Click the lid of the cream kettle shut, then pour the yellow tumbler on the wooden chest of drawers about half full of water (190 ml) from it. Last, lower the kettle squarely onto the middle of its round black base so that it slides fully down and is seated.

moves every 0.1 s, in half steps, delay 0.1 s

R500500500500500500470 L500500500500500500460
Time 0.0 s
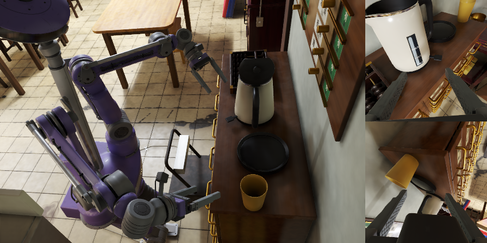C545 R489693358564553555424539552080e378649400 L508693477550559437422501438080e384649471

R504500507500500498500 L501496494502500500460
R510498518496500493500 L503488485506498501460
R520496537491500485500 L504474471513496504460
R529494555486498478500 L507458454519494504460
R539492572482498473500 L511448441523490504460
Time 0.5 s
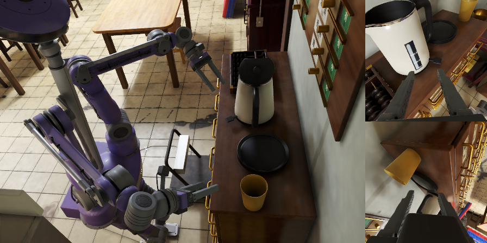C545 R493693364568551552427547549050e376649402 L509689472550565443423504437040e381649471

R544490579482498471500 L513440432527490505467
R543488583482498469500 L513436430529490504500
R545488583479498467500 L513436430529490504500
R543490583479498467500 L513436430527490505500
R543488583481498467500 L513436430527490505500
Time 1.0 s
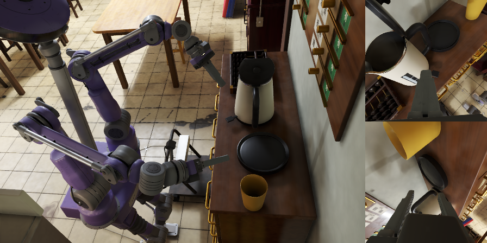C545 R505690386580539546444574536050e363650403 L512673454551580467428518433000e381649478

R542488579482500469500 L513438432527490505500
R541490575482500471500 L512442438525490503500
R532492561485498476500 L509456451519492502500
R520494541491498484500 L506472468513496502500
R511496522 L503486485506498501500
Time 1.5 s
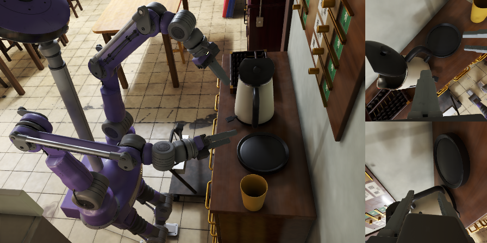C545 R515687405588524542464591523050e359650396 L515658438550586490433531433000e402650477

R504498509
R500498502500500498500
L500500502500500500500
hold
hold
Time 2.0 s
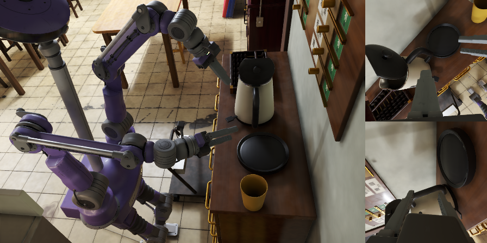C545 R516687407588522541467592522050e360650394 L515656437550587492433532433000e406650475

R502492500 L500494500e500492500
R502476500e502480500 L500476500e498476502
R504462499e502466500 L502460500e495456505
R504460499500500500500e502460500 L506460499500500500500e487446509
R502472500e502466500 L504472499e484452509
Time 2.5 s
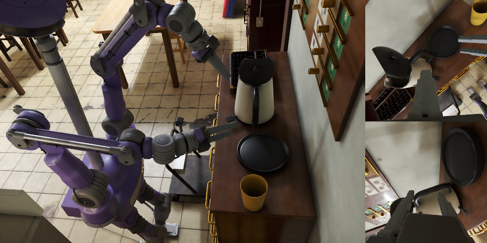C545 R516680407588522541467592522050e360646394 L515650437550586492433532433000e407646475

R498494500e500482500 L498492500e485474509
R494504501500500502500 L494504501500500502500
hold
hold
R502498500
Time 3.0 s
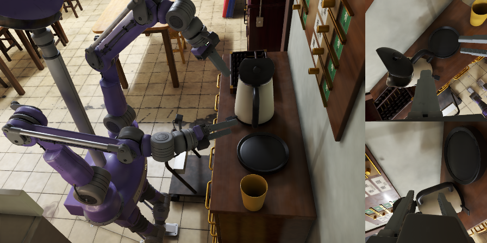C545 R515678407588522542467592522050e360641394 L515648437549587492433532433000e404639477

hold
R505500505498500498500 L512502500
R505496513497500495500 L518502498
R511494526494498491500 L538502499
R519494535491498487500 L564504502
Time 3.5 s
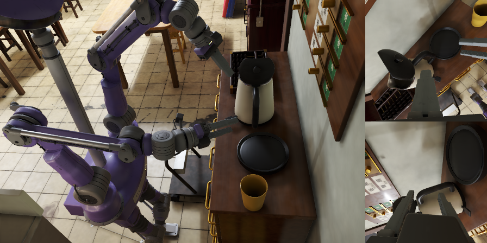C545 R516678410589521541469593520050e360641394 L518648436549587492433532433000e406640476

R524496540491500485500 L567508519
R523496542491500484500 L553510542
R519494543491498484500 L531508563
R516492542491498485500 L516510570
R518492541491498485500 L510516571
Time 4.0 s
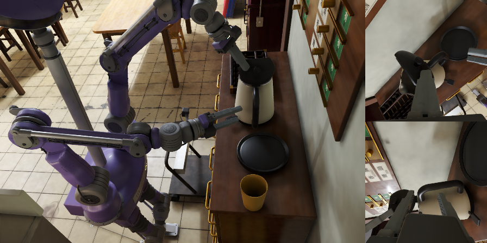C545 R522677421591512541483598511050e366640390 L532650447549587492433532433000e416642474

R520494541491500485500 L510524569
R522496540491500484500 L511532565
R520494541491498484500 L510538559
R515494536491498487500 L506542540
R511496524494500491500 L502544518
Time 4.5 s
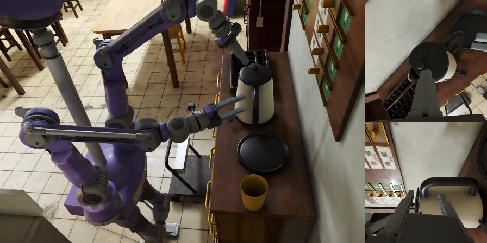C545 R528675432591502541497600502050e375639388 L535659464549587492433532433000e410640477

R507498513497500495500 L499538504
L500528500
L500520498
L500520500
L500522498
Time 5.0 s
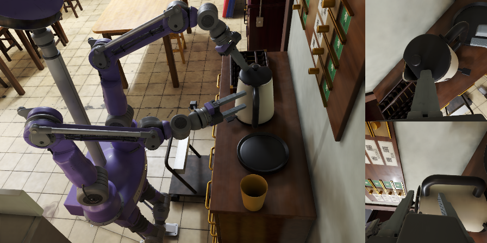C545 R529675435591500541500600500050e378639388 L535667465550586492433532433000e405640478

L500522498
L500524498
hold
L498518498
L496508499
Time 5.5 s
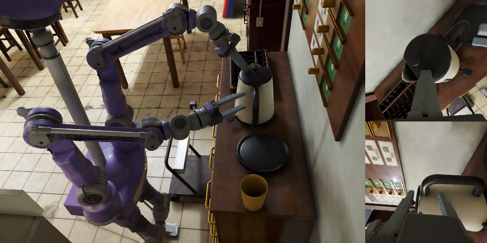C545 R529675434591500541500600500050e378639388 L535668466552585492434534433000e404639478

L492488500
L490466500
L490458500
L494466501
L498482500
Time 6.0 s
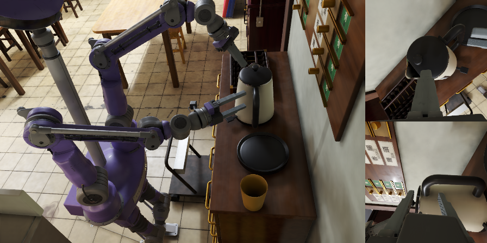C545 R529674434591500541500600500050e377639388 L533661466549587492433532433000e406640478

hold
hold
R511500506 L492500510
R527500513 L483500526502498500500
R543502522 L469502549502498502500
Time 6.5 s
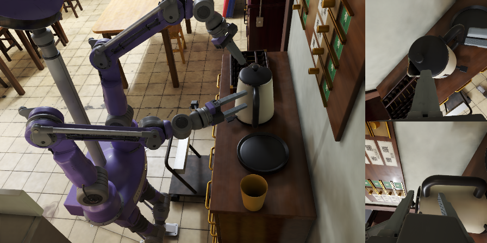C545 R531674435591500541500600500050e379639389 L531659467549587493433532433000e406640478

R552502524 L458508567502498502540
R545500522 L450522577503498504540
R532500516 L445538580505498503540
R522500510 L447544574505498503540
R516500507500498500460 L456544564505498503540
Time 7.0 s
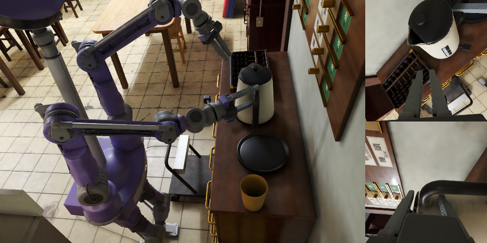C545 R542675441591500541500600500050e390639391 L519665486548588496434533433020e393639477

R511500504500498500460 L470534547505498503540
R504502501500500500460 L481522528502498502538
R500502500500500500460 L490510512
R498500500500500500471
hold
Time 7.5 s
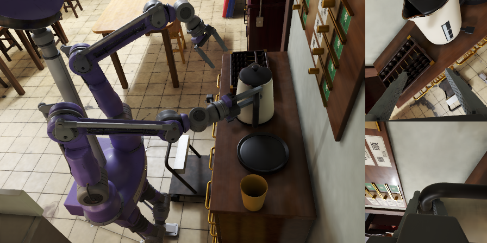C545 R544675441591500542500600500025e393640392 L512672495547588498434533432080e386639474

hold
hold
R498500502
R501496506498498500500
R504492511496498501500 L500500502
R509482525490494502500
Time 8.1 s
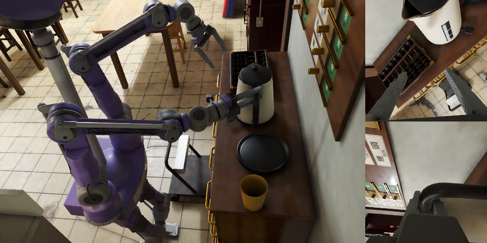C545 R544675441591501542500600498025e393640392 L513672495547588498434533432080e386639474

R511472533486492501500
R508462531486492501500
R503448524490494500500
R492436512
R482434502
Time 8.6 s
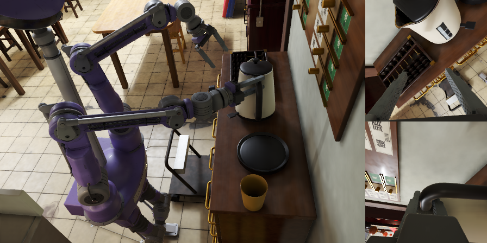C545 R547667449588510546498598482025e393640392 L513672495547588498434533432080e386639474

R483448497506498499500
R489466496
hold
R500492500
hold
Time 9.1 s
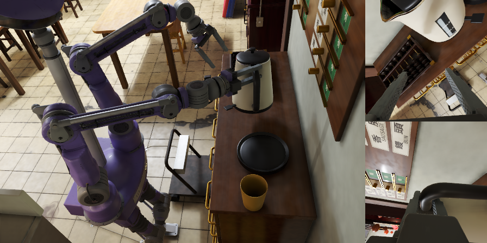C545 R544657448588510547498598481025e389639391 L513672495547588498434533432080e386639474

hold
R496494501508500498500
hold
hold
L496500499
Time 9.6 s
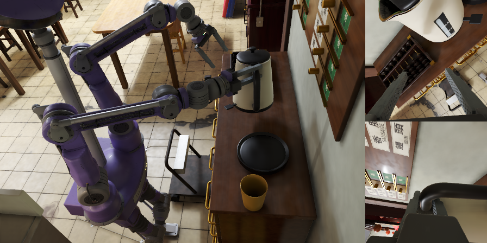C545 R544656449588509547499598483025e389639391 L513672495547588498434533432080e386639474

hold
R496494499508500498500
hold
R498496500
R497490496
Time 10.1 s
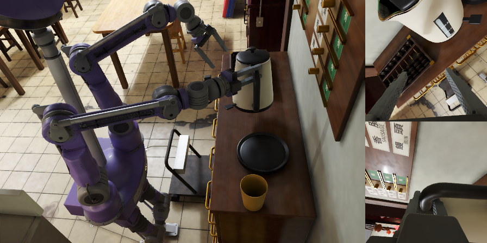C545 R544657448588509547499599483025e389639391 L513672495547588498434533432080e385639474

R491482487506502499500
R482468473506504499500
R471450459504504499500
R464436444504504499500
R462430434504506499500
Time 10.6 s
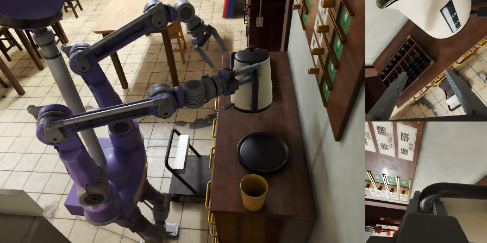C545 R541651443588510546498598483025e384639390 L513672495547588498434533432080e385639474

R463432426504508497500
R465440417504510497500
R470452410505510497500
R473464405505510497500
R476474401504510497500
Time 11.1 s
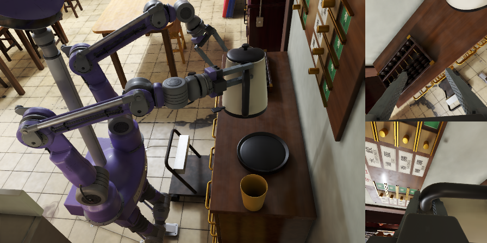C545 R531636422591512540495598481025e371639389 L513672495547588498434533432080e385639474

R479480396504510497500
R483486395504510497500
R483490395505512495500
R483492395505512495500
R483492395504510497500
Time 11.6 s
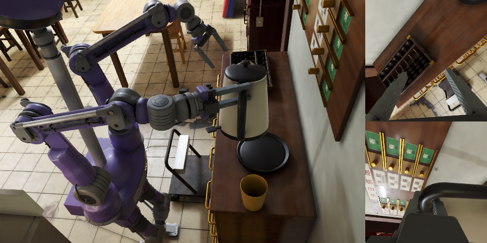C545 R526633393594513532493598481025e367640395 L513672495547588498434533432080e385639474

R485492393504510497500
R485492393504512497500
R485492395504512497500
R483490395503510495500
R483490393505510495500
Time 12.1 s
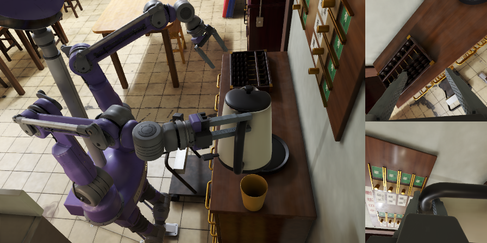C545 R521632365596514523490598480025e372640400 L513672495547588498434533432080e385639474

R485492393503512495500
R485494395500512498500
R484496399492510502500
R484500420485508505500
R488504449477504507500
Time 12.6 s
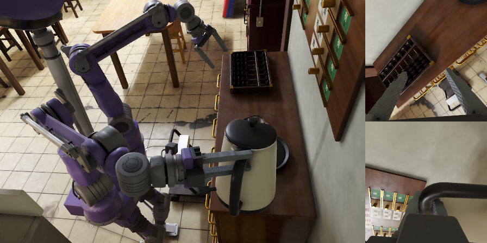C545 R517632336598517514487596477025e381639397 L513672495547588498434533432080e385639474

R491506475473502509500
R493512487471500510500
R495522493472500512500
R495536493470500512500
R493546495470500512500
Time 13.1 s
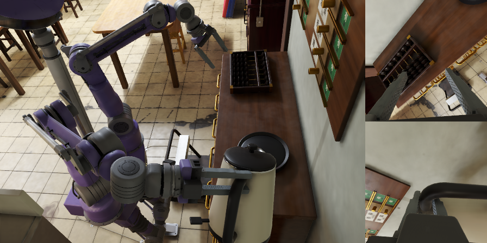C545 R515637328595531505476584451024e384639396 L513672495547588498434533432080e385639474

R493554497474500511500
R496546499480498510500
R496528499485498507500
R496512499491500504500
hold
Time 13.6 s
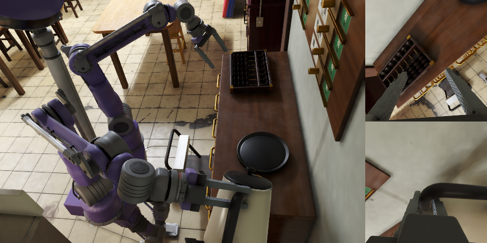C545 R514650326591540498469568434024e381639397 L513672495547588498434533432080e385639474

hold
R498494502496500501500
R498494502494500501500
hold
R496494501496500501500
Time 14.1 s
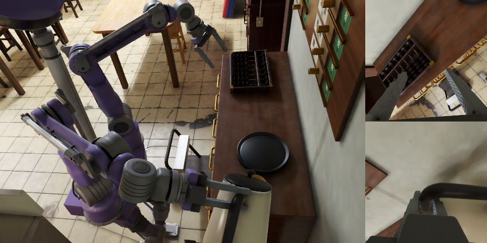C545 R514651326591541497468566432024e381639397 L513672495547588498434533432080e385639474

R496494501
hold
hold
hold
R495494503
R495492503496500499500
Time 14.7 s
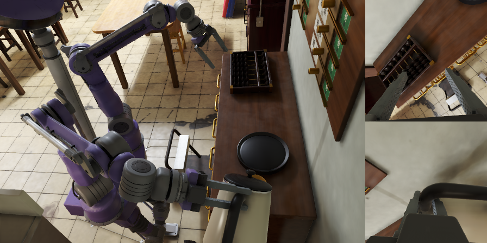C545 R514651326591541497468566432024e381639397 L513672495547588498434533432080e385639474

hold
hold
hold
R502500510483502507500
R508506519469504510500
R509508527465502511500
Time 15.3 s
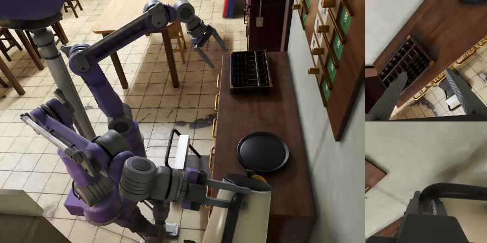C545 R514652327590543494466562429024e380639398 L513672495547588498434533432080e385639474

R509508533468500512500
R511502533470498514500
R510496531470498514500
R510492529470500512500
R508490529471498510500
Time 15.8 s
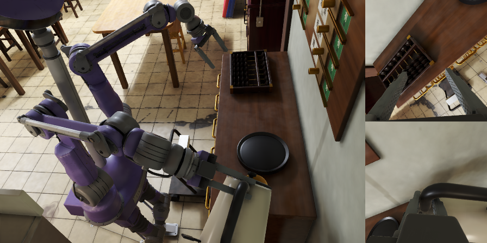C545 R518655335585549480460535416024e376639398 L513672495547588498434533432080e385639474

R507488525471498510500
R506486519471498510500
R505486515471496510500
R503488514471498510500
R500488510475498509500
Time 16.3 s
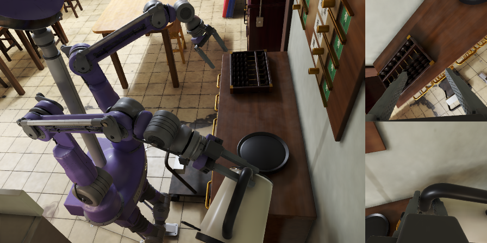C545 R521653341581550470459513410025e375639396 L513672495547588498434533432080e385639474

R500490508481498508500
R499492506483500507500
R499492506485500505500
R499492506487500505500
R497492505487500507500
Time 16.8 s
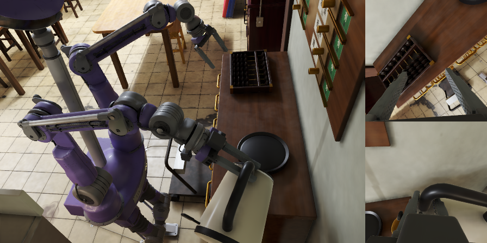C545 R522652343580549465459501409027e375639395 L513672495547588498434533432080e385639474

R496494503
R496494503491498504500
hold
hold
hold
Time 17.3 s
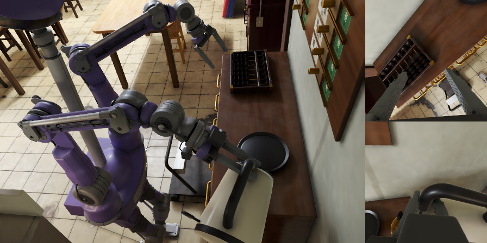C545 R522652344579549464460497409027e375639395 L513672495547588498434533432080e385639474

hold
hold
R496494499
R495494497
hold
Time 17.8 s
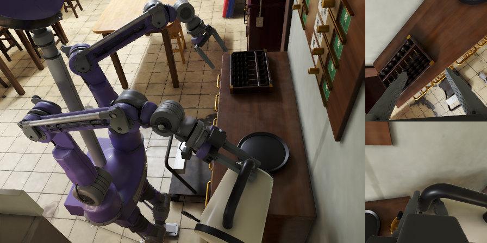C545 R522652344579549464460497409027e375639395 L513672495547588498434533432080e385639474

hold
hold
hold
hold
hold
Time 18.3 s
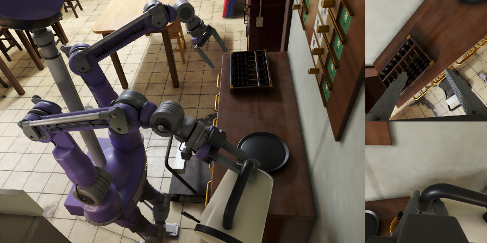C545 R522652344579549464460497409027e375639395 L513672495547588498434533432080e385639474

hold
hold
hold
hold
hold
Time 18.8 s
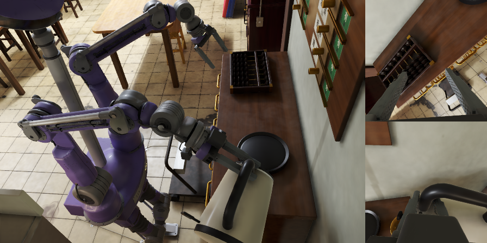C545 R522652344579549464460497409027e375639395 L513672495547588498434533432080e385639474

hold
hold
hold
hold
hold
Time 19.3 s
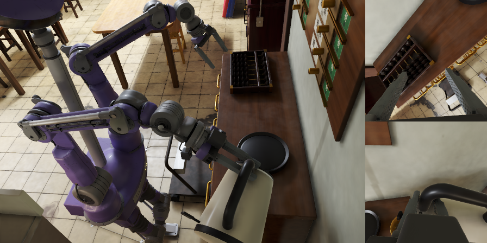C545 R522652344579549464460497409027e375639395 L513672495547588498434533432080e385639474

hold
hold
hold
hold
hold
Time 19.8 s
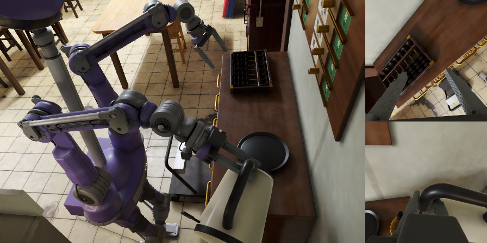C545 R522652344579549464460497409027e375639395 L513672495547588498434533432080e385639474

hold
hold
R492498491502502502500
R488502482512502498500
R485504476520502496500
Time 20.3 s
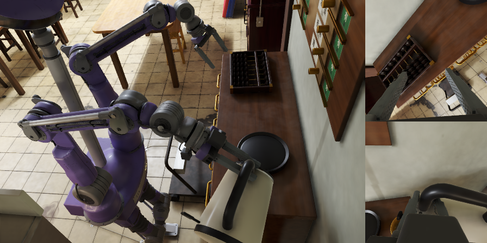C545 R522652343579549465459500409027e375639395 L513672495547588498434533432080e385639474

R485506476524502495500
R484504473523502493500
R482502469523502491500
R479500467523502491500
R482496469522502489500
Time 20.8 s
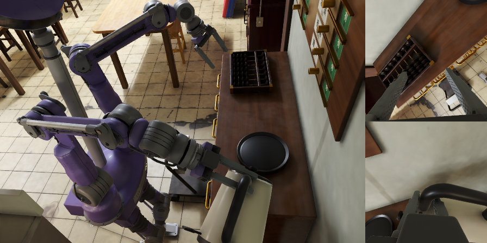C545 R519654336584550477460528413027e375639397 L513672495547588498434533432080e385639474

R485488474520502490500
R488484480517502493500
R488484482515500493500
R489482484517500493500
R489470486522500489500
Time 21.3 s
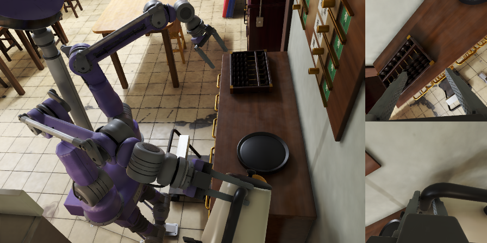C545 R515653329588545488463551422025e378639398 L513672495547588498434533432080e385639474

R489454488530500486500
R495438495532500486500
R499430504530500486500
R502438510529502484500
R502450510529502484500
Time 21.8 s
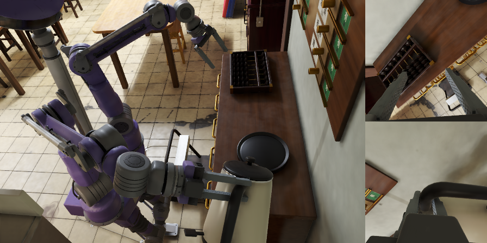C545 R514641327593536500471575441024e382639397 L513672495547588498434533432080e385639474

R502466512532500486500
R503476516532500486500
R509486533532500486500
R512492553532498486500
R519500578526496489500
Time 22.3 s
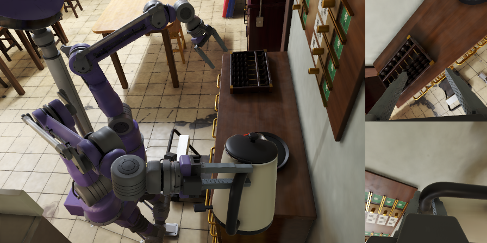C545 R516633331598521508483593466024e382639397 L513672495547588498434533432080e385639474

R525508597519494492500
R527512605515494495500
R525516605514494497500
R525516605514494497500
R525516605514492497500
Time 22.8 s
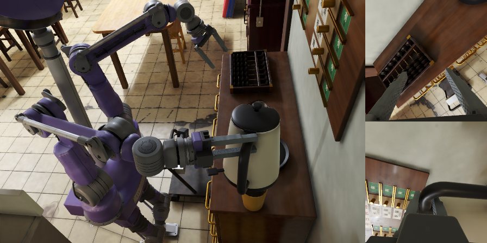C545 R523636356598511513491598481024e373640400 L513672495547588498434533432080e385639474

R527516605514492497500
R528520602513494495500
R531532596511494496500
R535546585510492498500
R538558560
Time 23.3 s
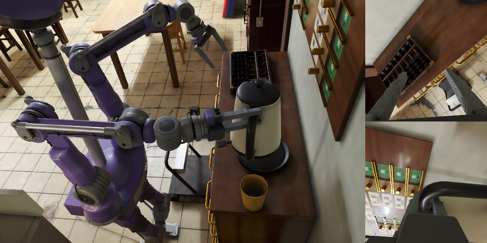C545 R532644384598506518496599490024e369640395 L513672495547588498434533432080e385639474

R538564537506496501500
R528550519
R516530509
R505510505
hold
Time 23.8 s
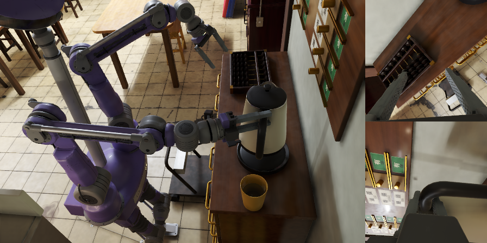C545 R541658393597507522495600492024e377639392 L513672495547588498434533432080e385639474

L498498500
R498494500507500496500
R498496500509500494500
R498496500509500496500
hold
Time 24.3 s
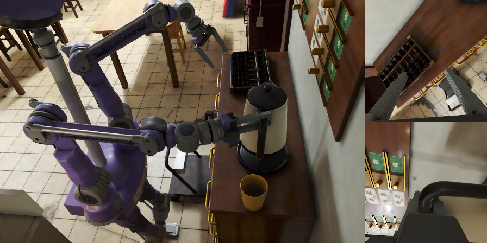C545 R541659394598505522496600493024e378639392 L513672495547588498434533432080e385639474

R496494501508500498500
R498494500507500496500
R498494500
hold
hold
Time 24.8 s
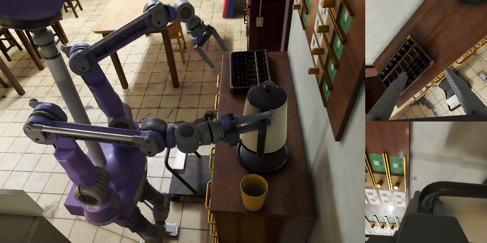C545 R541659394597504522497600495024e378639392 L513672495547588498434533432080e385639474

R496500493507500496500
R497508484
R495516474505500497500
R494520469
R495518476507500496500
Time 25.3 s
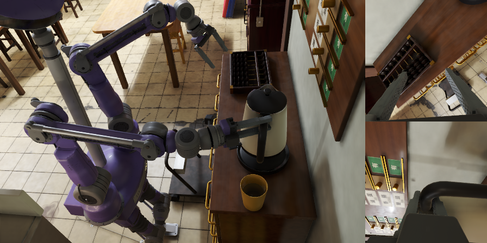C545 R540662391597504522497600496024e378639392 L513672495547588498434533432080e385639474

R498516490
R500514498
R498512500
R498512500
R498510500
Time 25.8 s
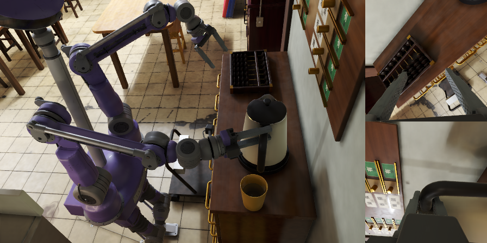C545 R540668387597503522498600497025e381639392 L513672495547588498434533432080e385639474

R498508500
R498508500
hold
hold
hold
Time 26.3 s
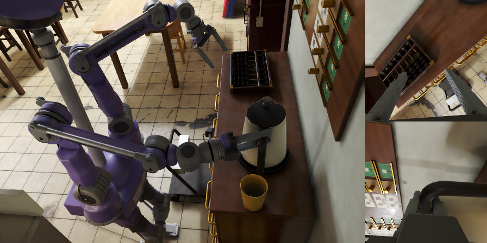C545 R540671387597502522498600498025e382639392 L512672495547588498434533432080e385639474

R500502500496500501526
hold
hold
R500500500
hold
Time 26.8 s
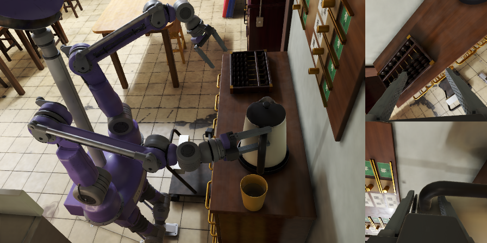C545 R540671387597503522498600496051e382639392 L512672495547588498434533432080e385639474

hold
R494500499
R485500497
R470498494
R451496489
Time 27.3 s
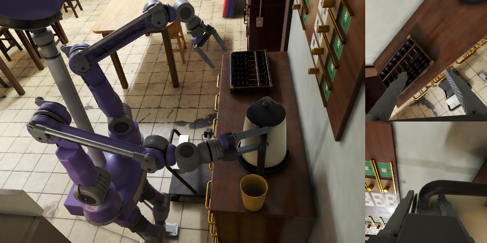C545 R538671387597503522498600496051e380639392 L512672495547588498434533432080e385639474

R436494484500500500530
R426492484
R424490485
R429488483
R444490487
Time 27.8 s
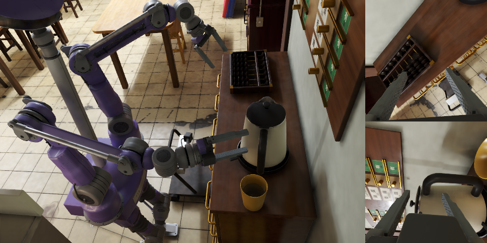C545 R521669383597503522498600496075e364641398 L512672495547588498434533432080e385639474

R464494493
R483496497
R496498499
hold
hold
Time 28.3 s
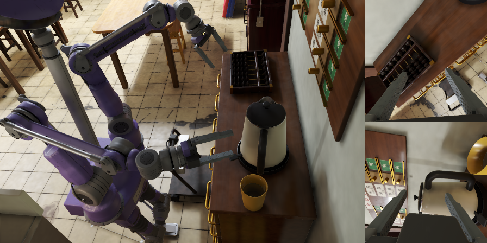C545 R512668381597503522498600496080e356643402 L512672495547588498434533432080e385639474

hold
hold
R502500500
hold
hold
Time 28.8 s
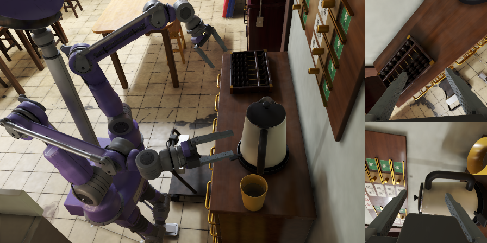C545 R512668381597503522498600496080e356643402 L512672495547588498434533432080e385639474

hold
hold
hold
hold
hold
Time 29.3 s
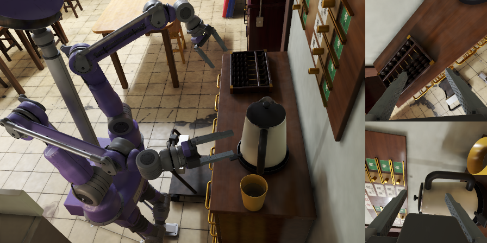C545 R512668381597503522498600496080e356643402 L512672495547588498434533432080e385639474

hold
hold
hold
hold
hold
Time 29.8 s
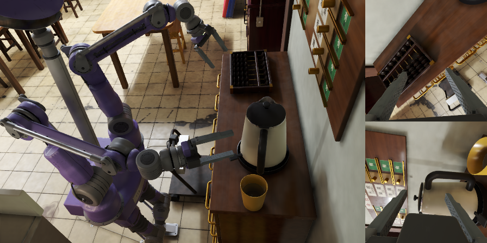C545 R512668381597503522498600496080e356643402 L512672495547588498434533432080e385639474

hold
hold
hold
hold
hold
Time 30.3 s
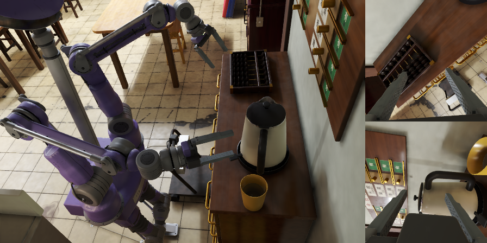C545 R512668381597503522498600496080e356643402 L512672495547588498434533432080e385639474

done
